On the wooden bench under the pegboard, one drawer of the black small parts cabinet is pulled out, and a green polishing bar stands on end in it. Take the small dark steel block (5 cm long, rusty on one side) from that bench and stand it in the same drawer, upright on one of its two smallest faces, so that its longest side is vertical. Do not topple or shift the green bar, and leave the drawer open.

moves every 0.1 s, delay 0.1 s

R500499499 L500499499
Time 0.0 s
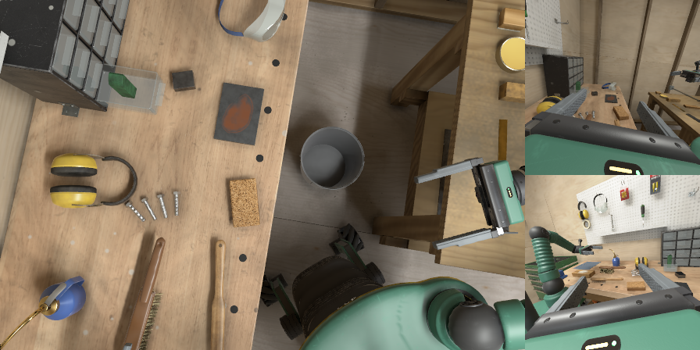C584 R573703254404507473473492596110e685724214 L456710192522507597597512477110e509669129

R500497499 L500497499
R500491499e500492500 L500491499e500492500
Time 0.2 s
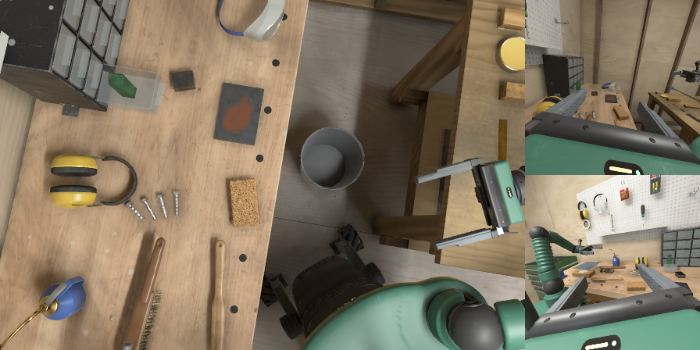C584 R573703254404507473473492596110e685724214 L456709192522507597597512477110e510669129

R500484499e500485500 L500484500e499484499
R500478499e500479500 L500478499e500479500
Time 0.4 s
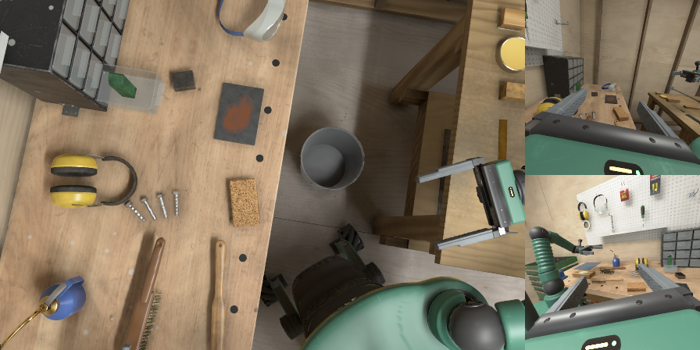C584 R573700254404507473473492596110e685720214 L456706192522507597597512477110e510666129

R500473499e499476500 L500474499e502478502
R500473499e499476500 L500474499e502478502
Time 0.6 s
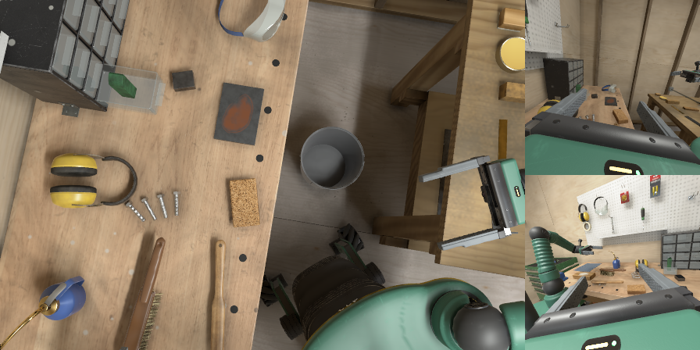C584 R573694254404507473473492596110e685715215 L456701192522507597597512477110e510661130

R500477499e500479500 L500477499e500479500
R500478499e500480500 L500477499e500479500
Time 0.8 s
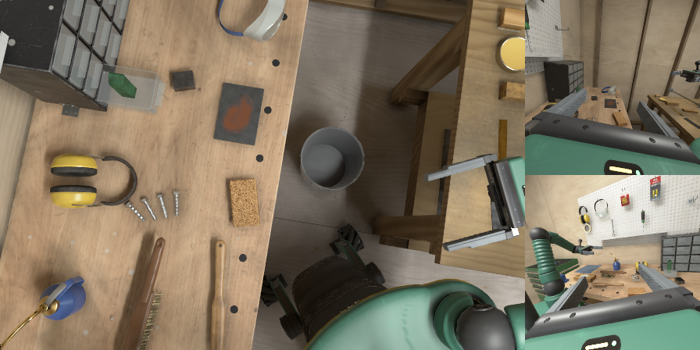C584 R573689254404507473473492596110e685710215 L456696192522507597597512477110e510656130

R500478499e500479500 L500478499e500479500
R500478500e500479500 L500479500e500479500
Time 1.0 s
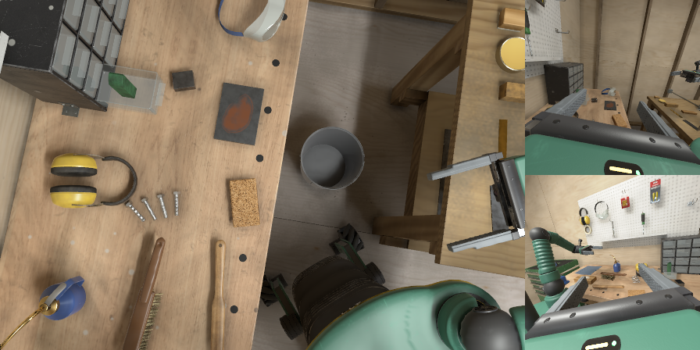C584 R573685253404507473473492596110e685706215 L456691192522507597597512477110e510652130

R500479500e500480500 L500479500e500479500
R500479499e500480500 L500478499e500479500
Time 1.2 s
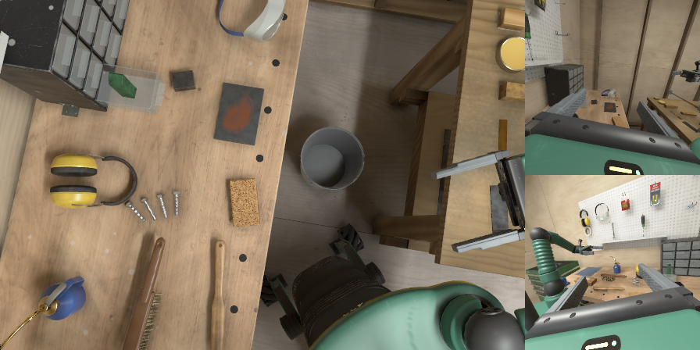C584 R573679254404507473473492596110e685701215 L456685192522507597597512477110e510647130

R500479499e500480500 L500479499e500479499
R500483499e501482499 L500483499e498480497
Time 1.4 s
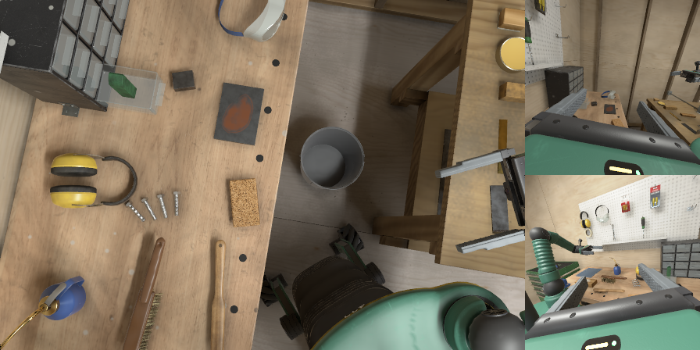C584 R573675254404507473473492596110e685697215 L456681192522507597597512477110e510642130

R500490499e501488499 L500490499e498486497
hold
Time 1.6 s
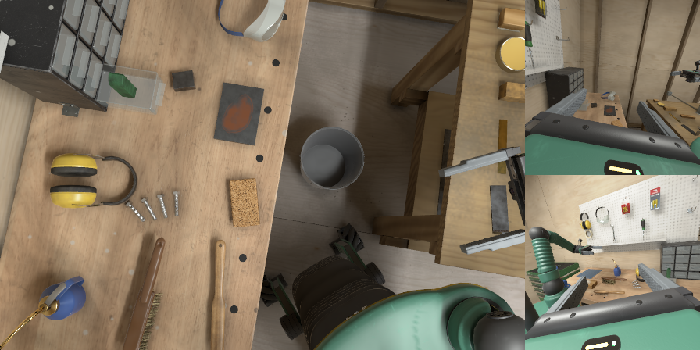C584 R573674254404507473473492596110e685694214 L456680192522507597597512477110e509639129

hold
hold
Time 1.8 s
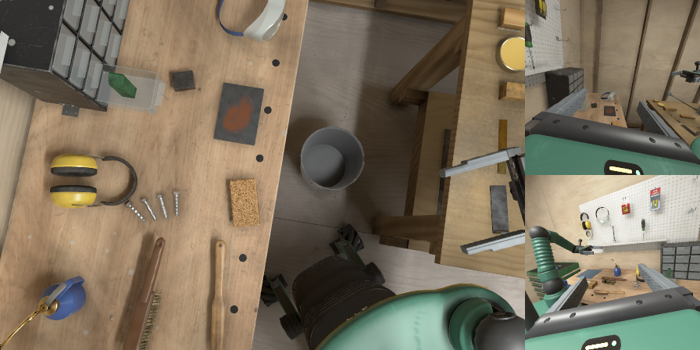C584 R573674254404507473473492596110e685694214 L456680192522507597597512477110e509639129

hold
hold
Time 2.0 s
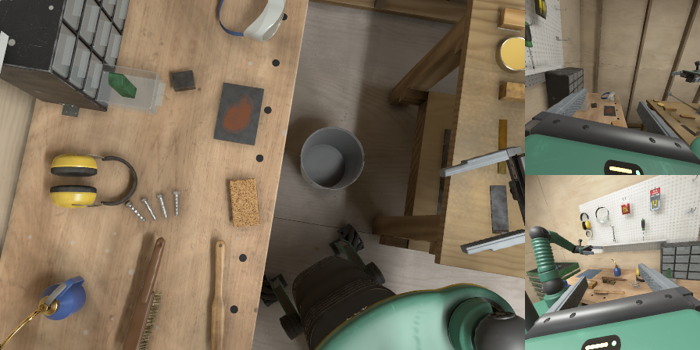C584 R573674254404507473473492596110e685694214 L456680192522507597597512477110e509639129

B502500504
B508499516
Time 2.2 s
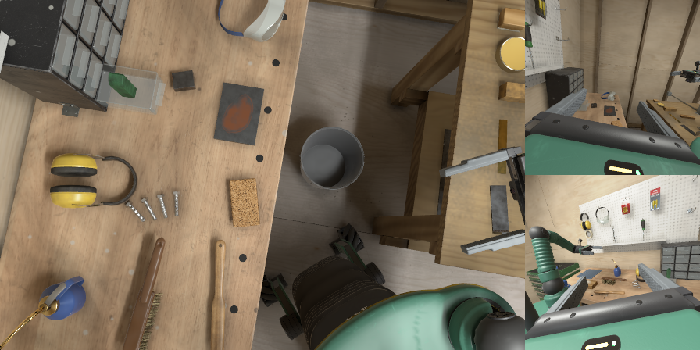C584 R573673254404507473472492596110e685694215 L455680191522507597597512477110e509639129

B516497533
B523496548
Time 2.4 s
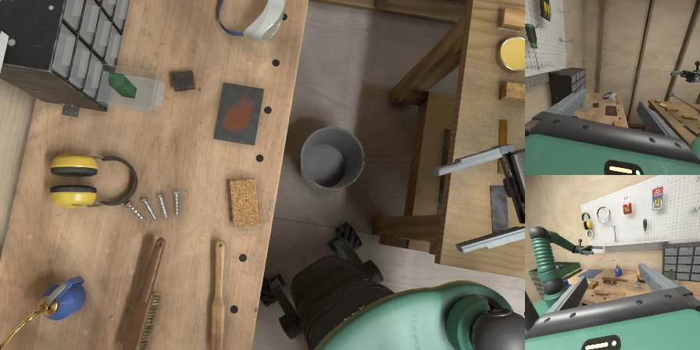C584 R567673256405507468468491594110e681694223 L453679188517507598598512482110e510639129

B528496558
B531496563
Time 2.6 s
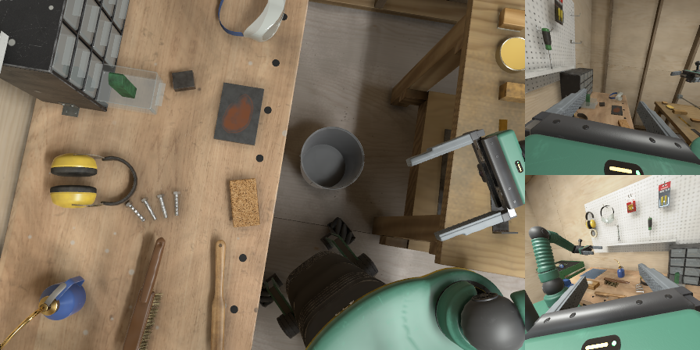C584 R556673261409507460459492591110e672694238 L448680183508507599599512491110e510639129

B531497563
B528497558
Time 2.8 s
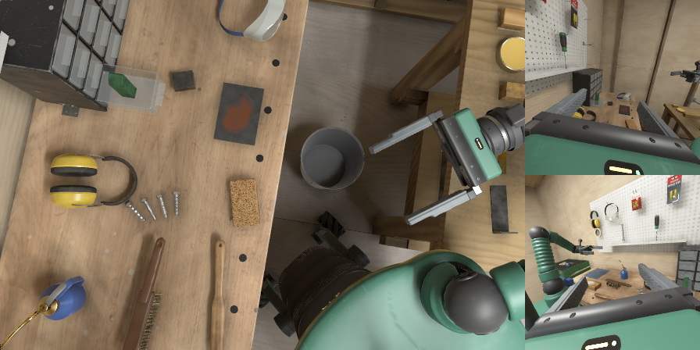C584 R542674265413507451450492586110e660694254 L443680177498508600599512501110e510639129

B523497549
B517497535
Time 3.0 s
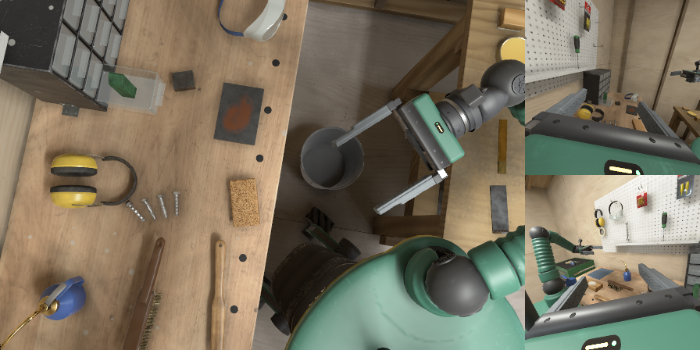C584 R531674267417507444444492582110e650694265 L439680171490508599599512509110e510639128

B509499518
hold
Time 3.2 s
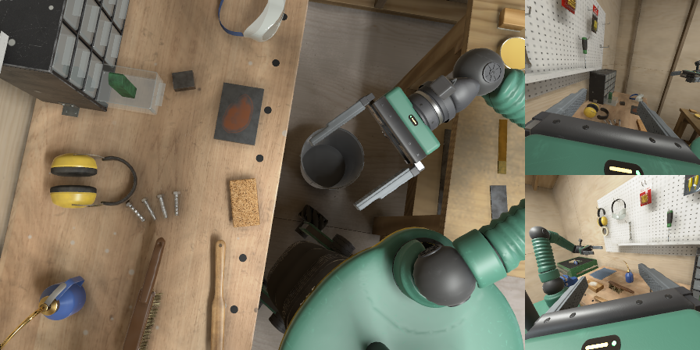C584 R526674268419507441441492580110e646694269 L437680169487508599599512512110e510639128

hold
hold
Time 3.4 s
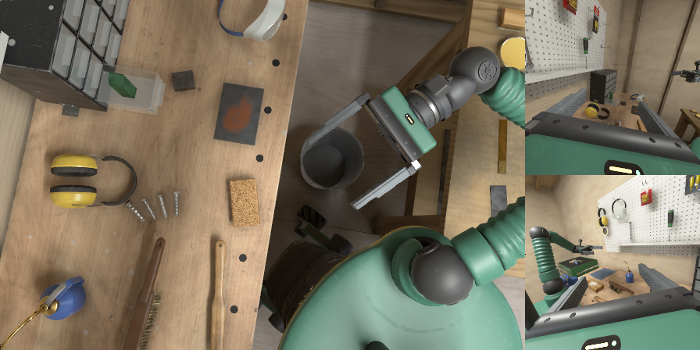C584 R527673267419507441441492580110e646694269 L438680168487507599599512512110e510639128

hold
hold
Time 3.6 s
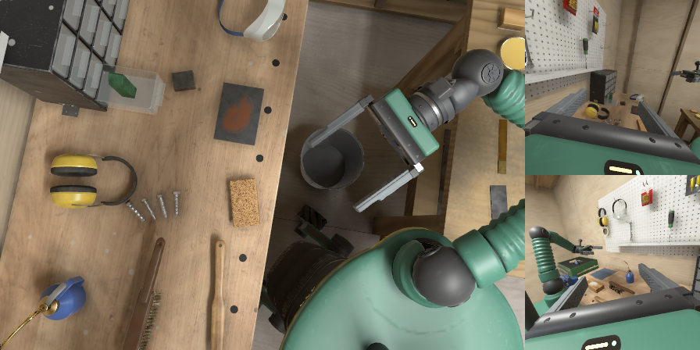C584 R527673267419507442441492580110e646694269 L438680168487507599599512512110e510639128

hold
hold
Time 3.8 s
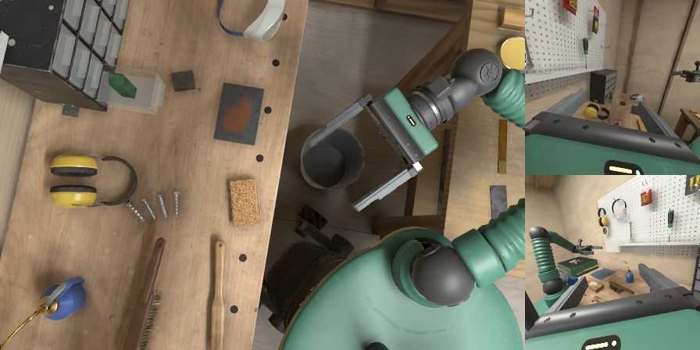C584 R527674267419507442441492581110e646694269 L438680168487507599599512512110e510639128

R500499500500500500495
R493502509501502498500
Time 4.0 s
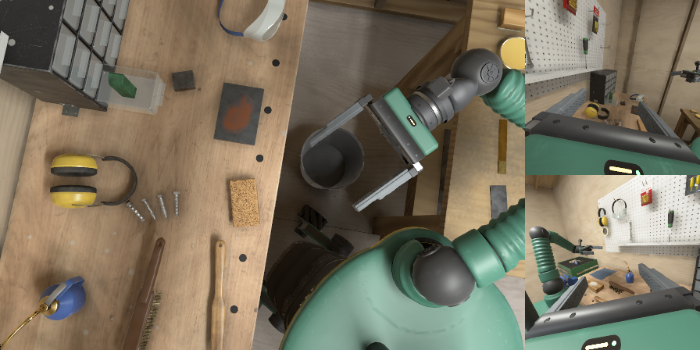C584 R527674267419507442441492581107e646694269 L438680168487507599599512512110e510639128

R484505519501503496494
R475510530501505494500
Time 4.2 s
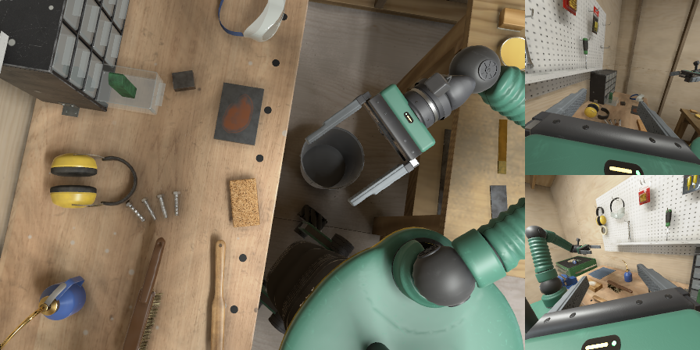C584 R524675271418510443443493582101e643691271 L438680168487507599599512512110e510639128

R469516538502507493495
R465522542502508492500e473486521
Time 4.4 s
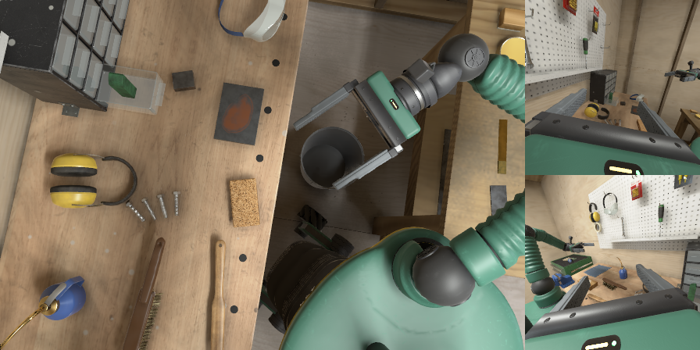C584 R517678279416515447446495584096e638687275 L438680168487507599599512512110e510639128

R463527544503508491495e470489523
R463531545503508492500
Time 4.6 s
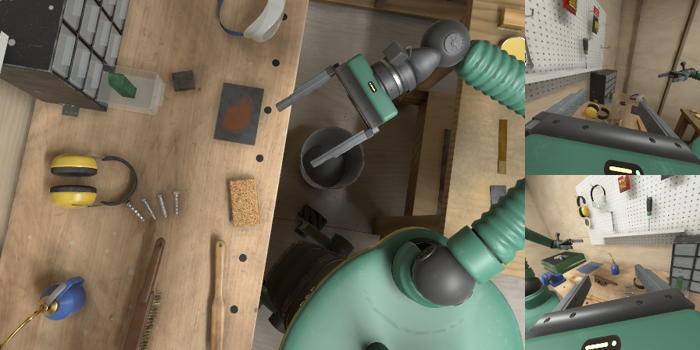C584 R509684289415521452450497587091e632685280 L438680168487507599599512512110e510639128

R463534544502508492495
R464537541502508492500
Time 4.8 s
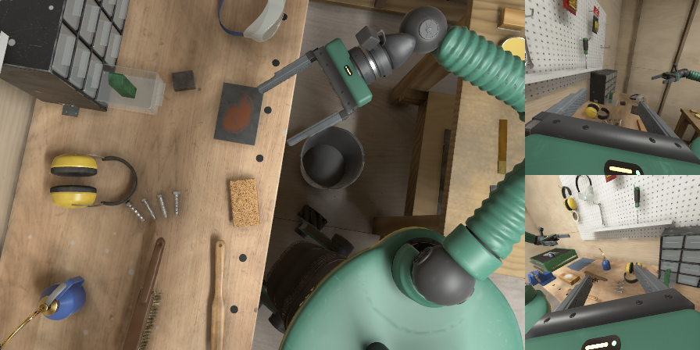C584 R501692298414526456454498589086e624684285 L438680168487507599599512512110e510639128

R465539539503508492495
R467540538503508492500e466503518
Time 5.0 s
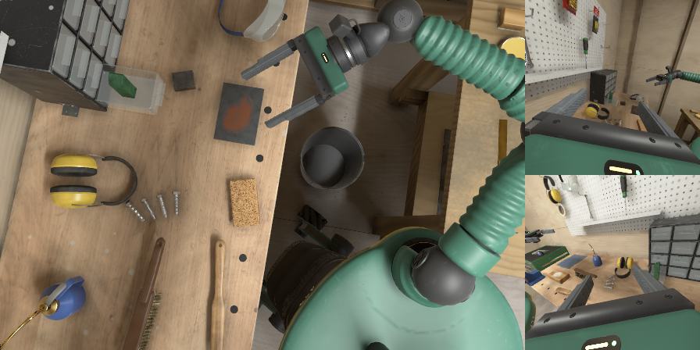C584 R491703309414534462460500591081e616683289 L438680168487507599599512512110e510639128

R467542537503508492495
R467545534503508492500
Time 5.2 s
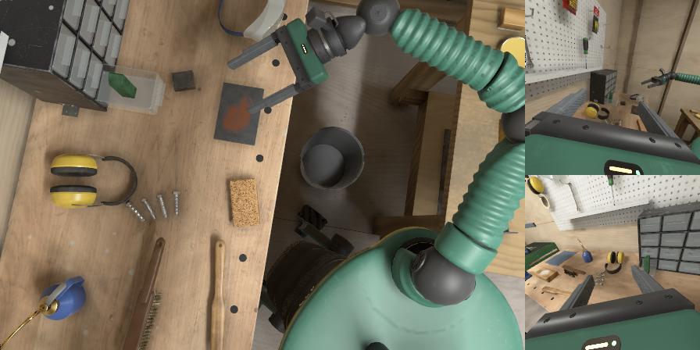C584 R486710315414538466463500593076e609685293 L438680168487507599599512512110e510639128

R468547531503508492495
R469549529503508492500
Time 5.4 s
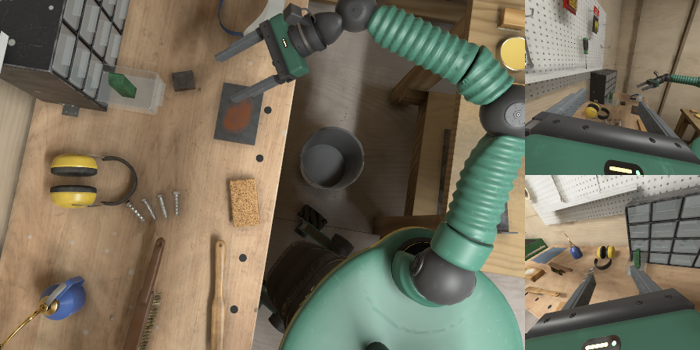C584 R479720322415543470468501595071e600687296 L438680169487507599599512512110e510639128

R470550527503508492495e463513511
R472549522502508492500e467515508
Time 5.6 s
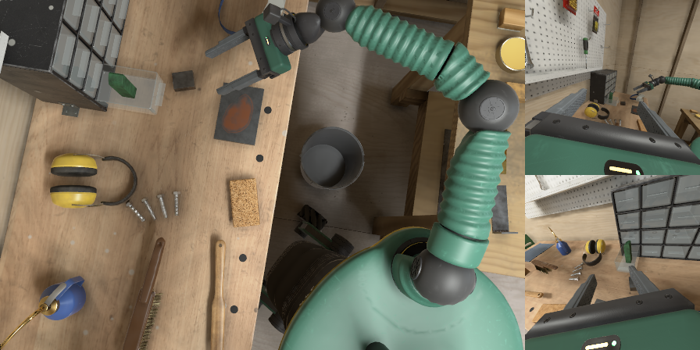C584 R470734329417550477474501596066e592690299 L438680168487507599599512512110e510639128

R475547517502508492500e469512505
R479543512503507493500e473510503
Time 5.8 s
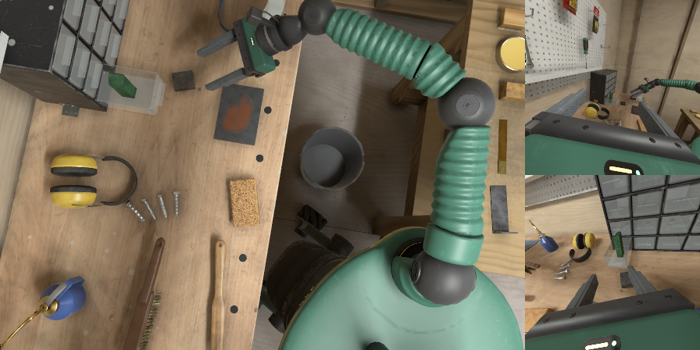C584 R466742332418554480477502597066e585693300 L438680169487507599599512512110e510639128

R483538508503506494500
R488530504502505495500
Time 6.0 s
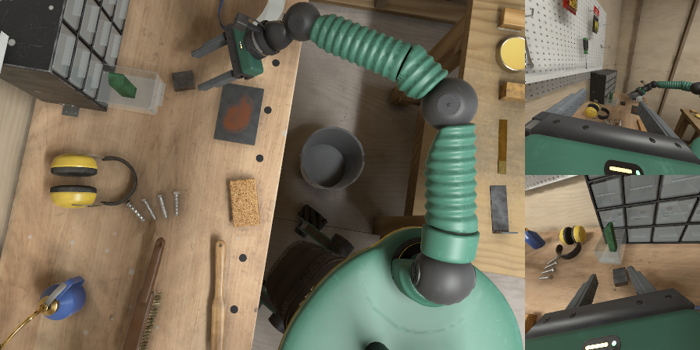C584 R462751334420558484481501598066e580695301 L438680168487507599599512512110e510639128

R491522501501504496500
R495515500501503497500
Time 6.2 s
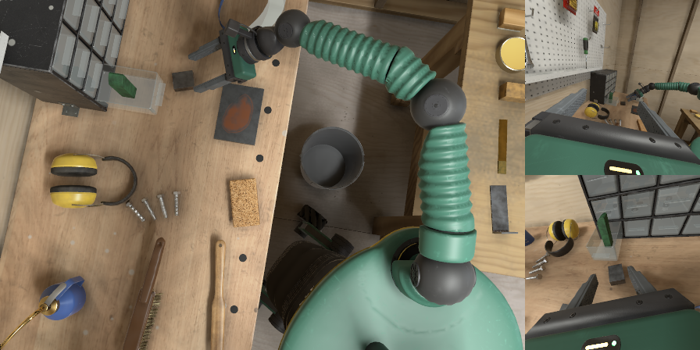C584 R460756334421560487484501599066e577696301 L438680168487507599599512512110e510639128

R497509500
R499504500501501499500
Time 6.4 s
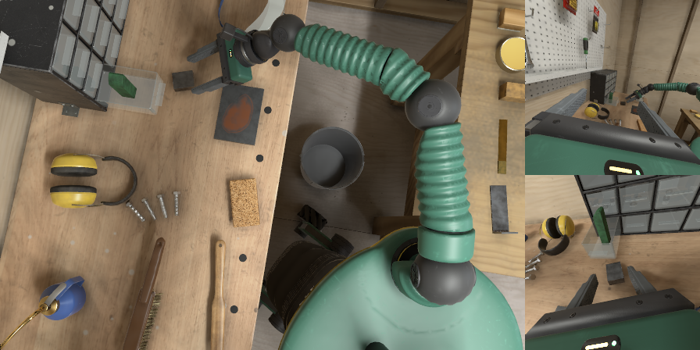C584 R459759334422561488485500599066e576696301 L438680168487507599599512512110e510639128

hold
hold
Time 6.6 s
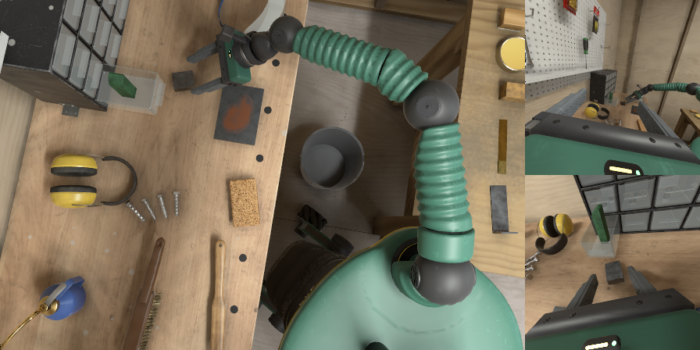C584 R459759334422562489486500599066e575696300 L438680168487507599599512512110e510639128

hold
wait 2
R501497498
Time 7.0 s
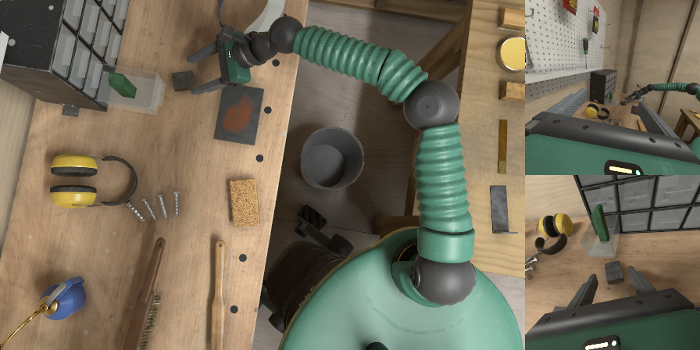C584 R459759334422562489486500599066e575696300 L438680168487507599599512512110e510639128

hold
hold
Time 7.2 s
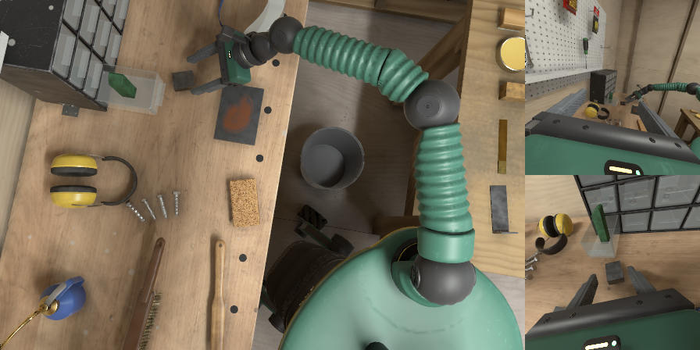C584 R459759334422562489486500599066e576696300 L438680168487507599599512512110e510639128

hold
R498505500500500500494
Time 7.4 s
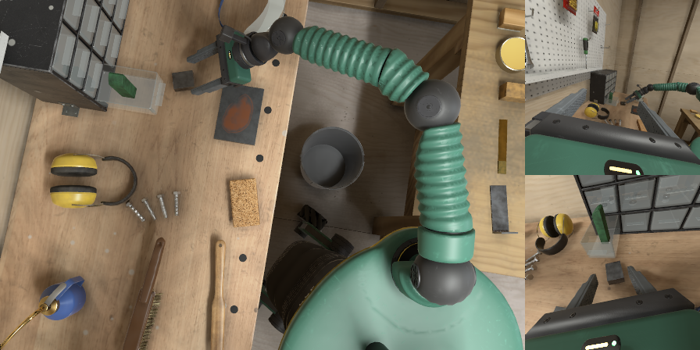C584 R459759334422562489486500599066e576696300 L438680168487507599599512512110e510639128

R495512501500500500490
R493514501
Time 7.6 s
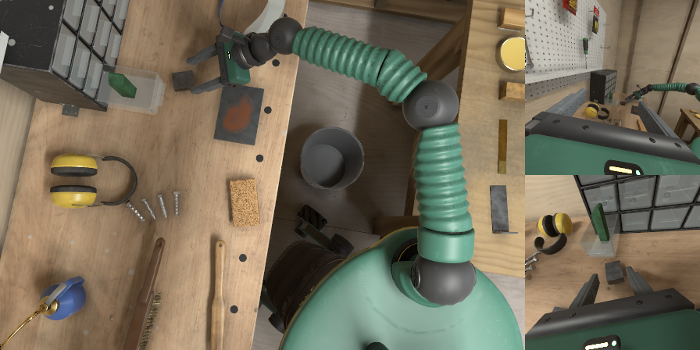C584 R457762334422562489486500599056e574698301 L438680168487507599599512512110e510639128

R494513500
R496509499
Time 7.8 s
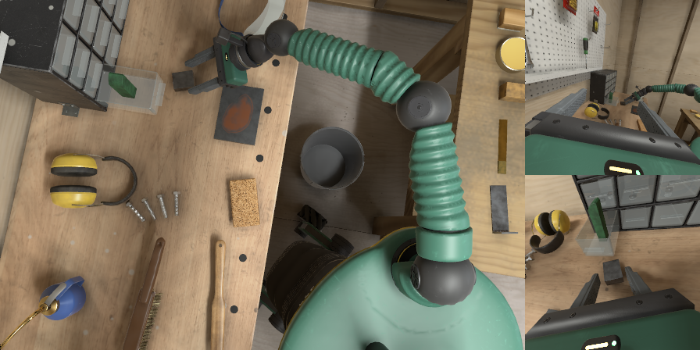C584 R456765335422562489486500599056e572700301 L438680168487507599599512512110e510639128

R498505498
hold
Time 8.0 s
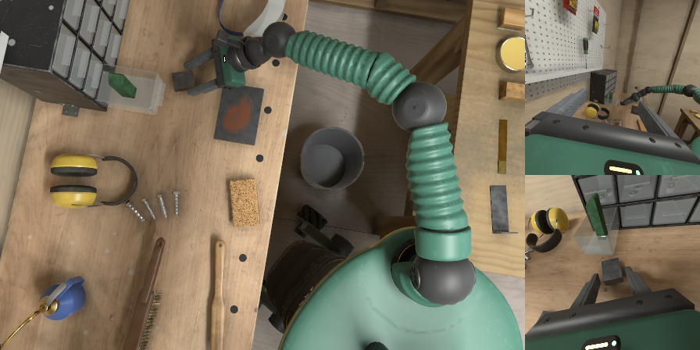C584 R456766334422562489486500599056e572701301 L438680168487507599599512512110e510639128

hold
R501498500
R501498500500500500472
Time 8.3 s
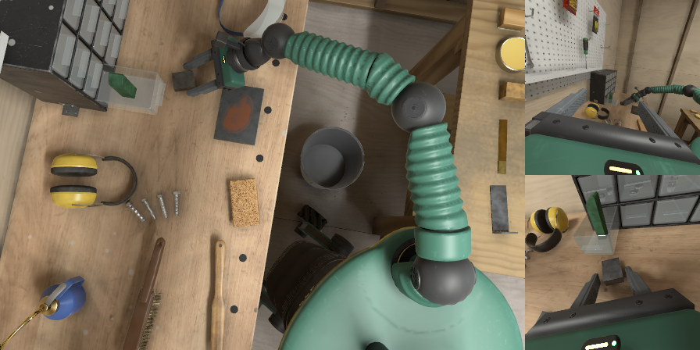C584 R456766334422562489486500599056e571701301 L438680168487507599599512512110e510639128

hold
hold
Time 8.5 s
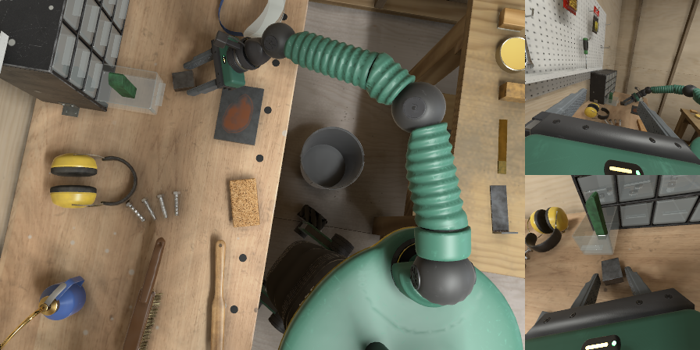C584 R456766334422562489486500599041e571701301 L438680168487507599599512512110e510639128

hold
hold
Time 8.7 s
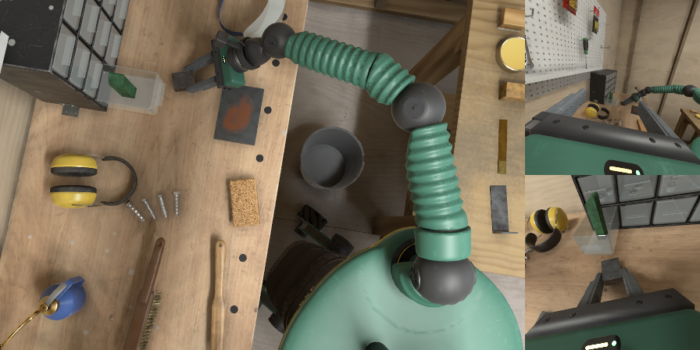C584 R456766334422562489486500599040e571701301 L438680168487507599599512512110e510639128

hold
R500489499
R500478499501499500500
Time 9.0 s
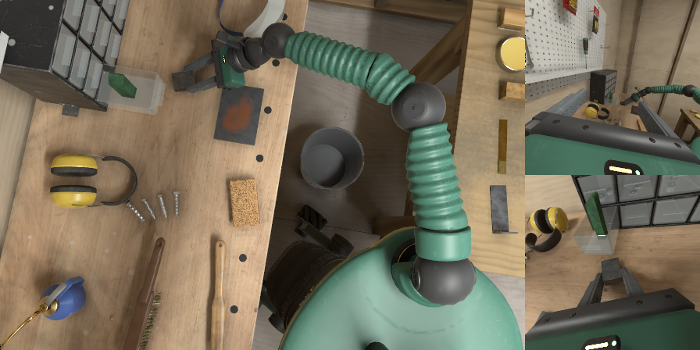C584 R456766334422562489486500599040e571700301 L438680169487507599599512512110e510639128

R500464498506496501500
R500456498512492502500e505481496
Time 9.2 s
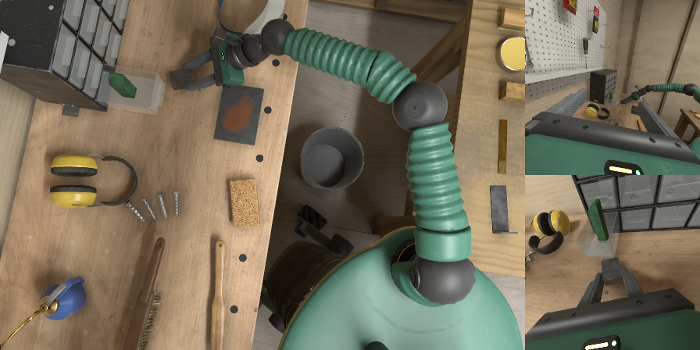C584 R455759334423562489483496599040e572696300 L438680169487507599599512512110e510639128

R500457497522485501500
R499463497530479501500
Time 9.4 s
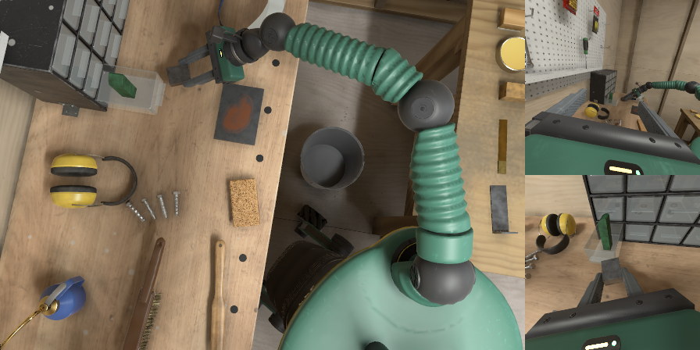C584 R455750334423564491473481594040e572691299 L438680168487507599599512512110e510639128

R496469496533476501500
R495475495533476500500
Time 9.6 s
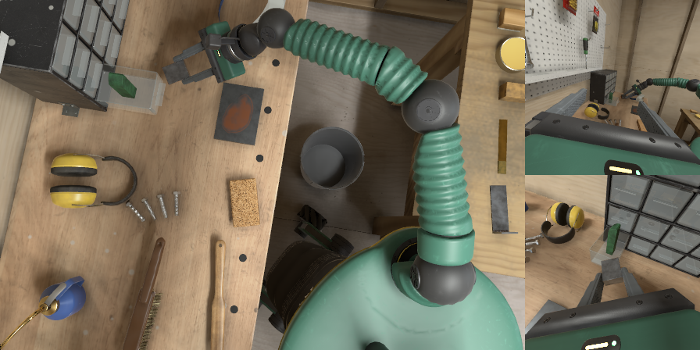C584 R454744333425565493457459580040e572688297 L438680168487507599599512512110e510639128

R494479495532475499500
R494483494532475499500
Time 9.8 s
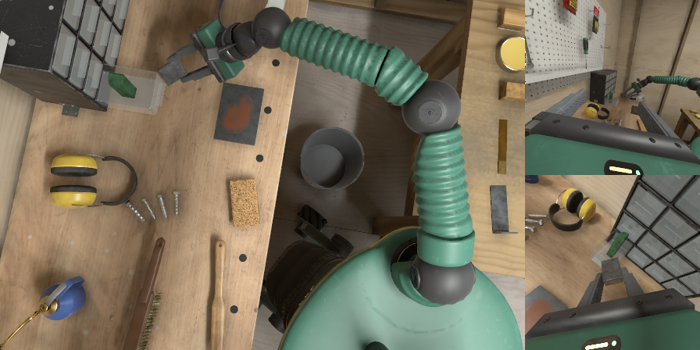C584 R453740332426568496443442559040e571685296 L438680168487507599599512512110e510639128

R492486493532475499500
R491489492531474498500e491500498
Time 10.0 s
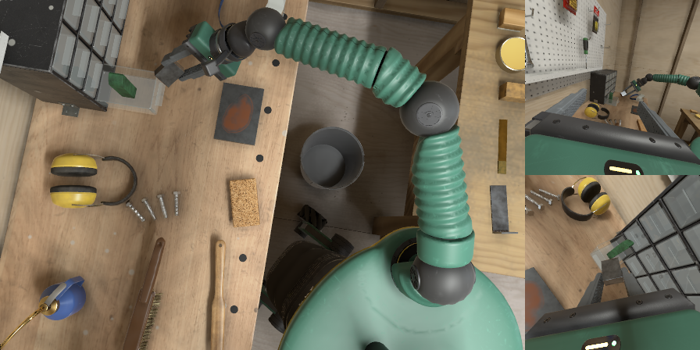C584 R451737331428569499434432531040e569683295 L438680168487507599599512512110e510639128

R490492492531473497500e489503499
R489495492530473497500
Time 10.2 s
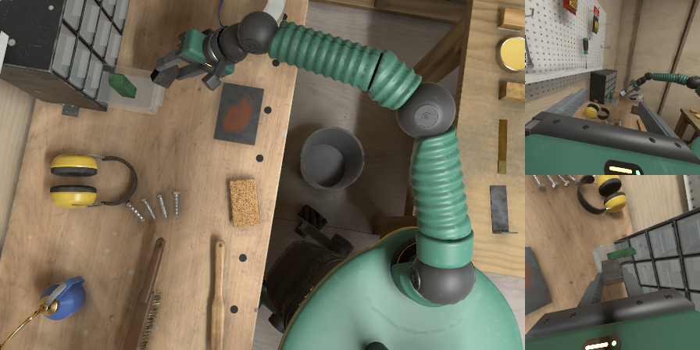C584 R449736329430571500429430501040e567684295 L438680168487507599599512512110e510639128

R488497492530473497500
R487498491530473496500
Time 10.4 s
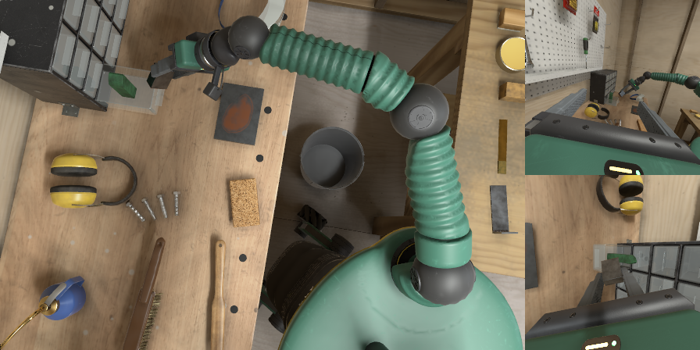C584 R446736328431573502430435471040e564684294 L438680168487507599599512512110e510639128

R486499492529472495500
R485500493529472495500
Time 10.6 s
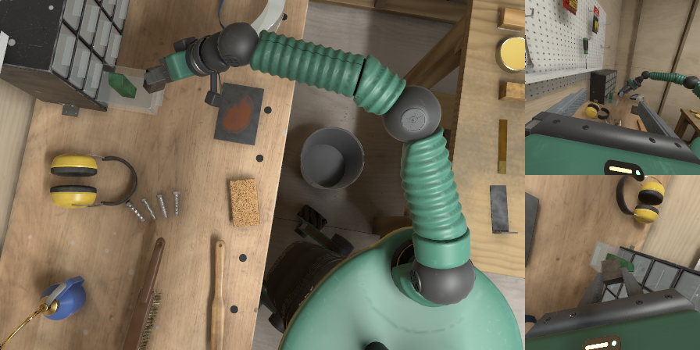C584 R442736326434575505437447443040e560684293 L438680168487507599599512512110e510639128

R484502495528471495500
R484502496527472494500
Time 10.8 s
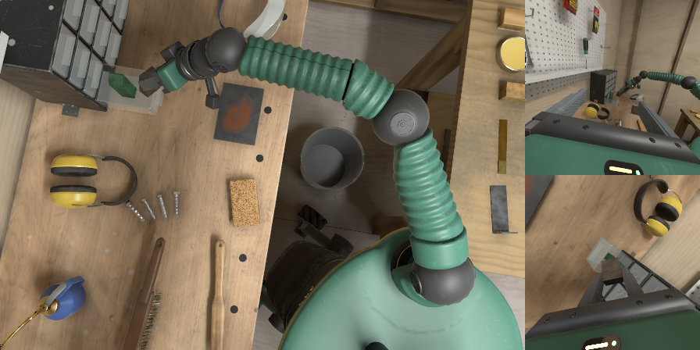C584 R439737325436576506450464421040e556686292 L438680168487507599599512512110e510639128

R486501497524475495500
R488501499521478496500
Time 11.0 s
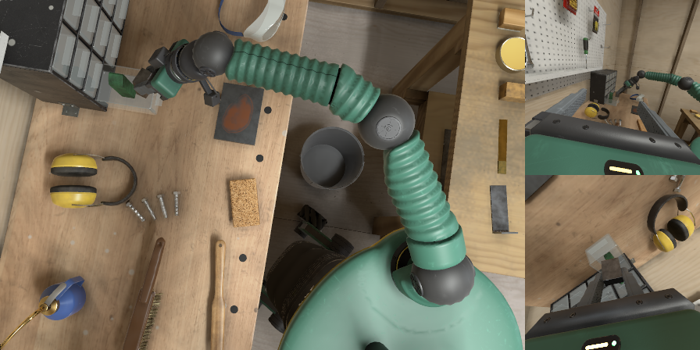C584 R435738325438578508466482408040e551687290 L438680168487507599599512512110e510639128

R492500500515483497500
R495499500510489498500e488508497
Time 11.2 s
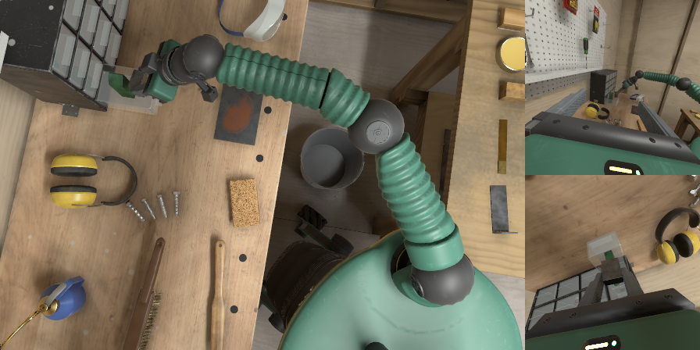C584 R433739325439578509478494403040e547689289 L438680168487507599599512512110e510639128

R499498500505495499500e493506499
R500497499502498500500
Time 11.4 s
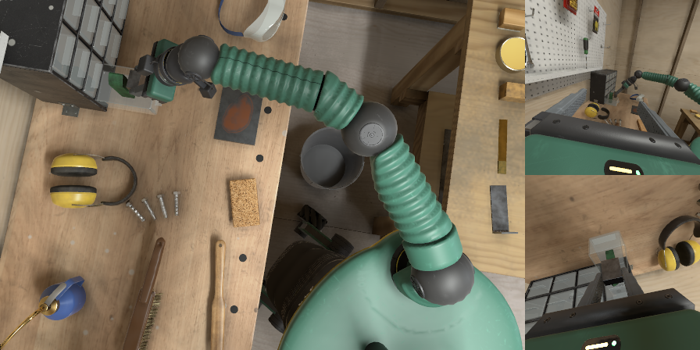C584 R432739325439579510483499401040e546690288 L438680168487507599599512512110e510639128

hold
hold
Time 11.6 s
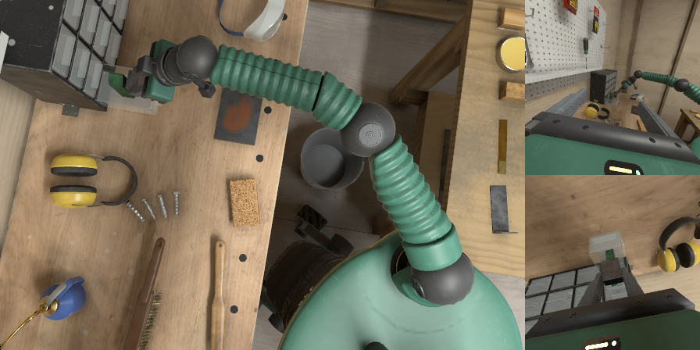C584 R432739325439579510483500401040e546690288 L438680168487507599599512512110e510639128

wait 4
R503497500
hold
hold
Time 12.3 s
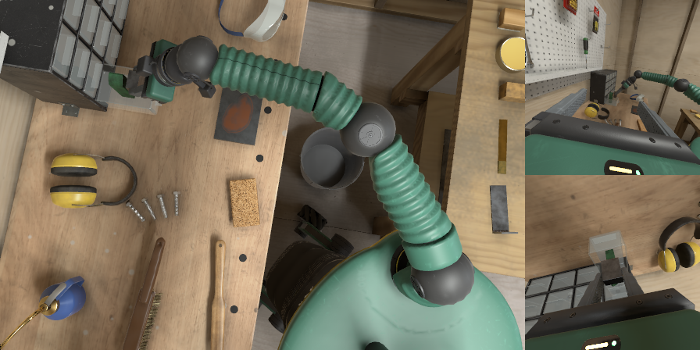C584 R432739325439579510483500401040e546690289 L438680168487507599599512512110e510639128

hold
R500504499501500501500
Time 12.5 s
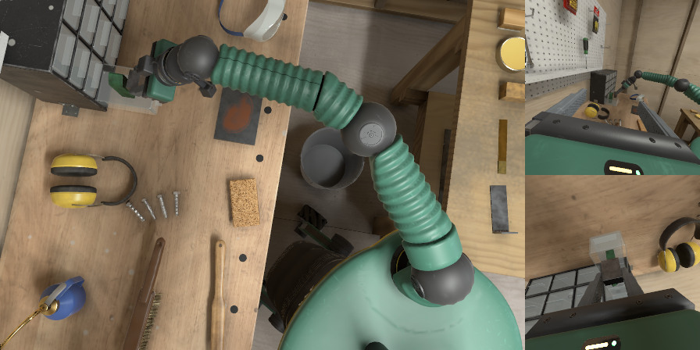C584 R432739325439579510483499401040e546690289 L438680168487507599599512512110e510639128

R498511500
R497517501500499502500
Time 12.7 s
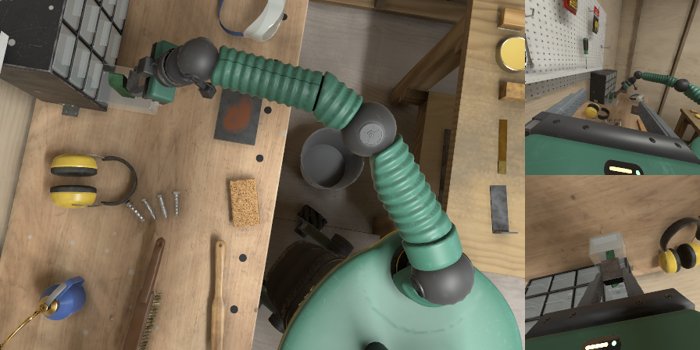C584 R431742325439579511483500401040e546691289 L438680168487507599599512512110e510639128

R497521500
R499522500
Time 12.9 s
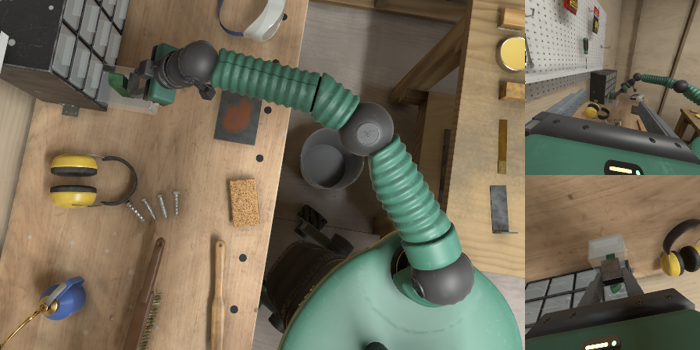C584 R430747325438578510484500401040e546694290 L438680168487507599599512512110e510639128

R500521499
R501516500
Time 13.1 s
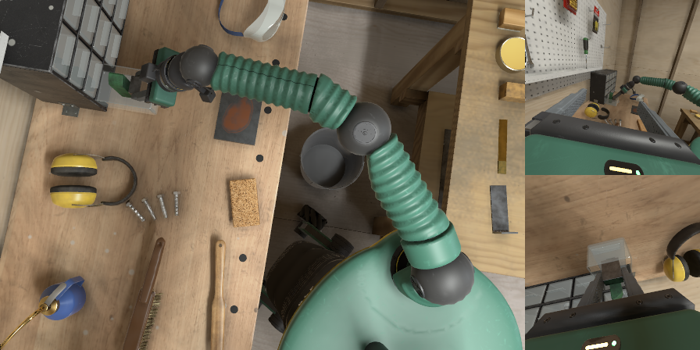C584 R430753325438578510484500401040e545696290 L438680168487507599599512512110e510639128

R501512500
R501507500
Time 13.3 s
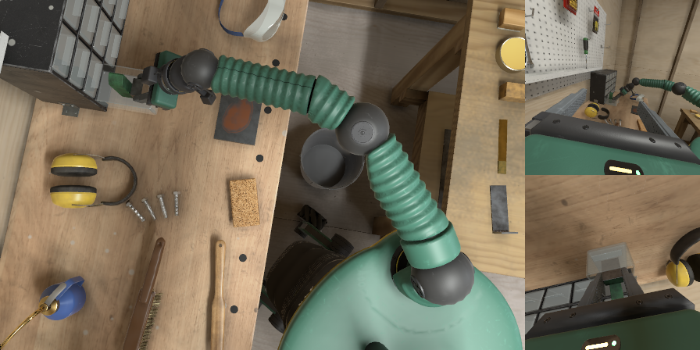C584 R430756325438578510484500401040e545698290 L438680168487507599599512512110e510639128

R502504500
R502501499
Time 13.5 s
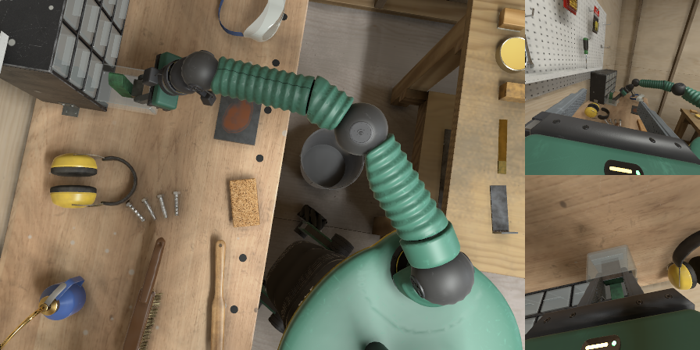C584 R429758326438578510484500401040e545698290 L438680168487507599599512512110e510639128

R502499499
hold
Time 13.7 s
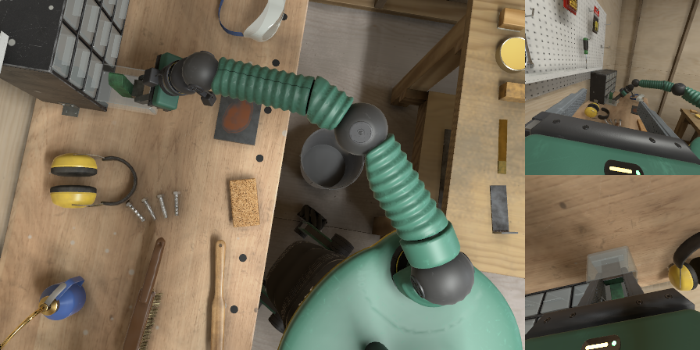C584 R429758326438578510484500401040e545698290 L438680168487507599599512512110e510639128

hold
R502499499500500500510
R502499499500500500508
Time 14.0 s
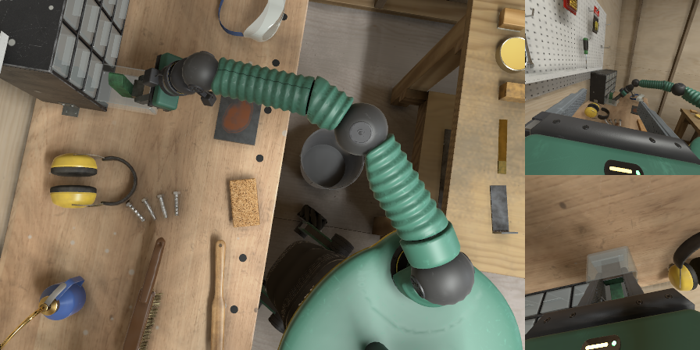C584 R429758326438578510484500401040e545698290 L438680168487507599599512512110e510639128

hold
R502500500
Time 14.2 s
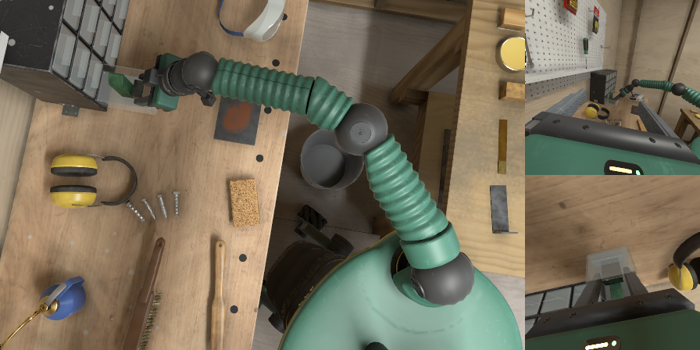C584 R429758325438578510484500401048e545698290 L438680168487507599599512512110e510639128

R502495500
R503488500
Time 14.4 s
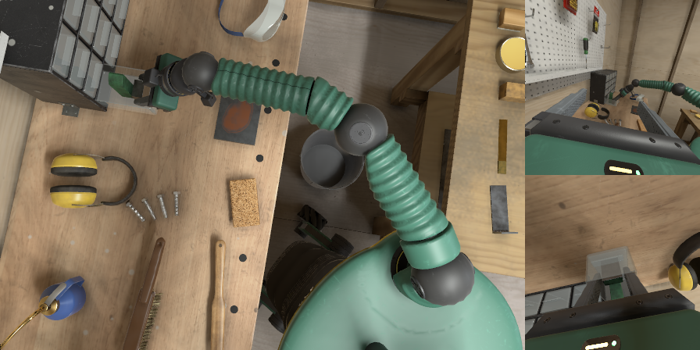C584 R429758325438578510484500401048e545698290 L438680168487507599599512512110e510639128

R506477499e505491501
R509467498e508486501
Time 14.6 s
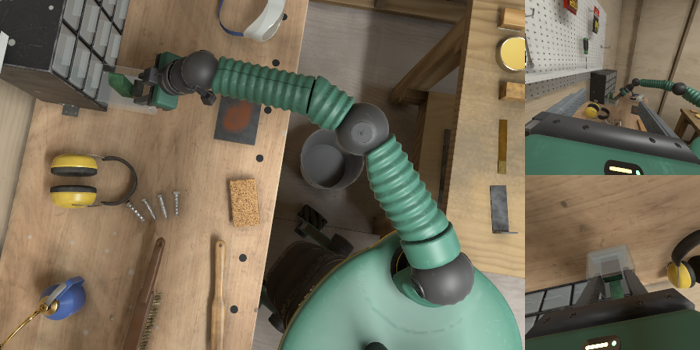C584 R430753325438578510484500401048e546696291 L438680168487507599599512512110e510639128

R514461498500500500540e512481501
R521460497500500500540e521476502
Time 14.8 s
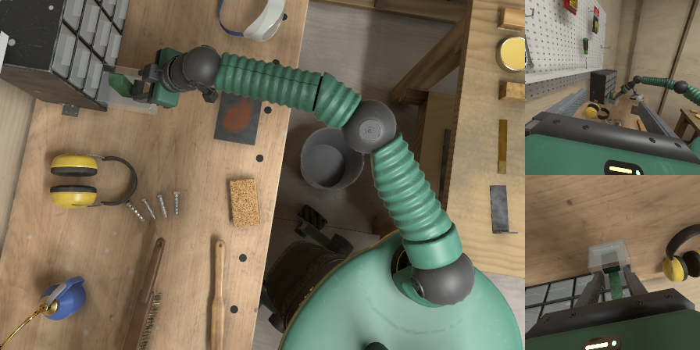C584 R433745325438578510484500401048e549692291 L438680168487507599599512512110e510639128

R529463495500500500540e529474504
R536468494500500500540e536474504
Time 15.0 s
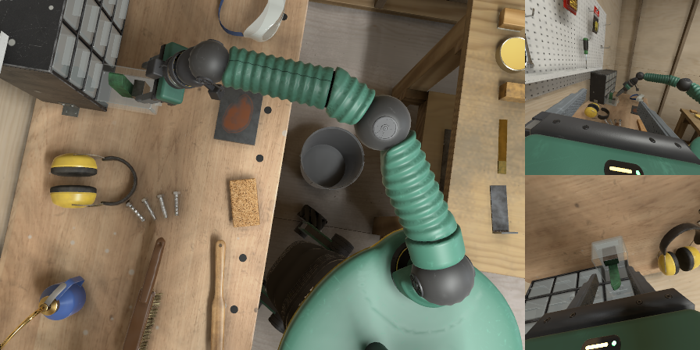C584 R439738324438578511484500401077e556686292 L438680168487507599599512512110e510639128

R537475493500500500533e537478503
R533483494
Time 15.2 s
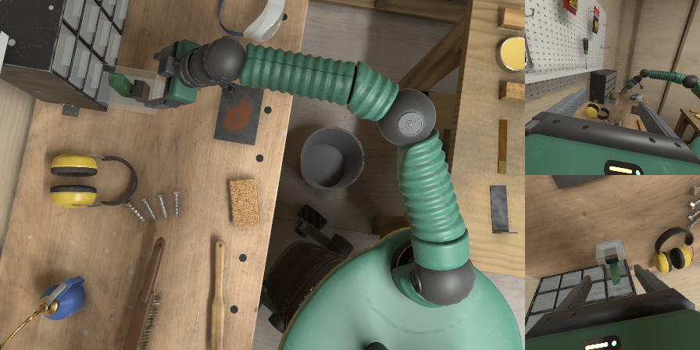C584 R447732323438578511483501401106e564680292 L438680168487507599599512512110e510639128

R525490496
R516495497
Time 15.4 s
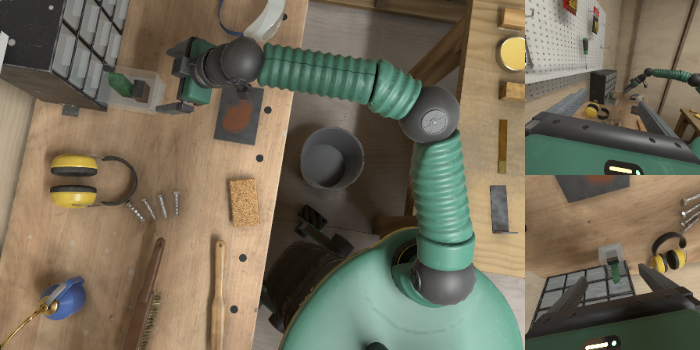C584 R452730322438578511483501401110e570677292 L438680168487507599599512512110e510639128

R509497498
hold
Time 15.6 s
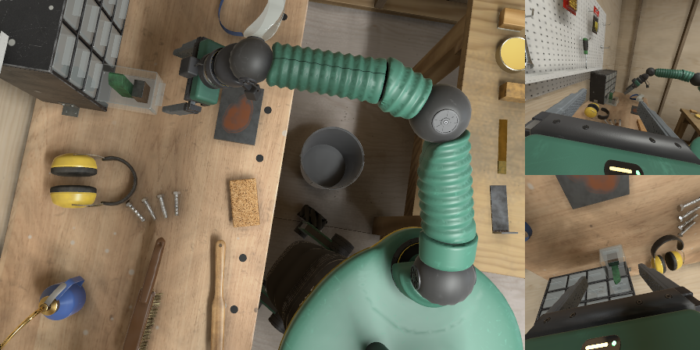C584 R454729321438578511484501401110e572676292 L438680168487507599599512512110e510639128

R502499499
hold
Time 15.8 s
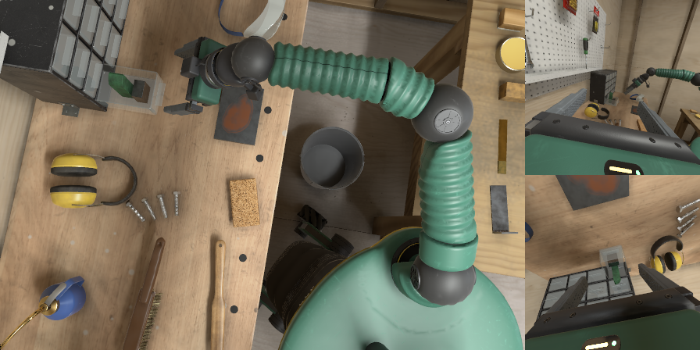C584 R454729321438578511484500401110e572676292 L438680168487507599599512512110e510639128

hold
hold
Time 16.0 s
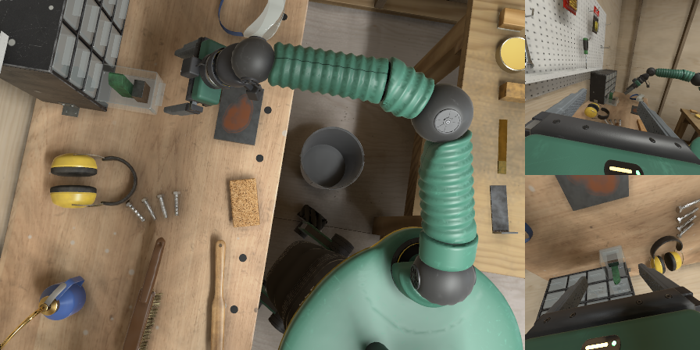C584 R454729321438578511484500401110e572676292 L438680168487507599599512512110e510639128

hold
hold
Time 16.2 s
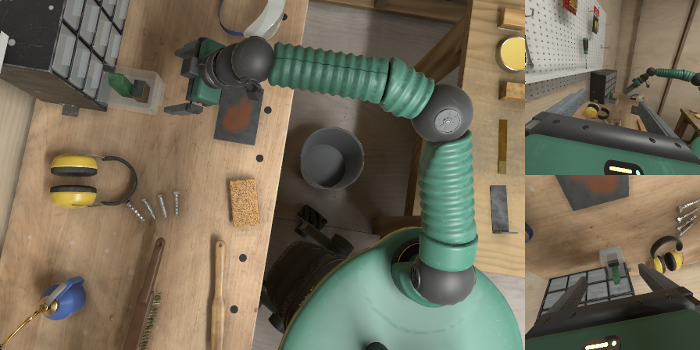C584 R454729321438578511484500401110e572676292 L438680168487507599599512512110e510639128

hold
hold
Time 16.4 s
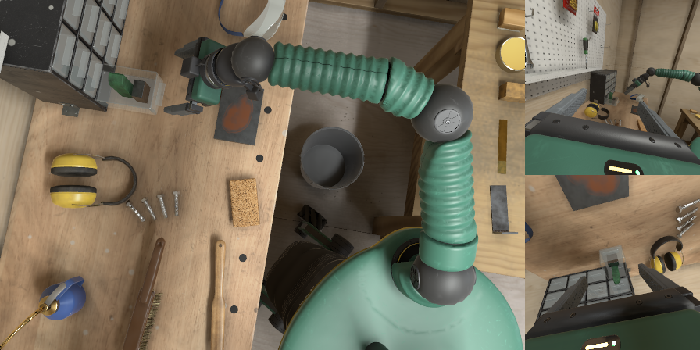C584 R454729321438578511484500401110e572676292 L438680168487507599599512512110e510639128

done
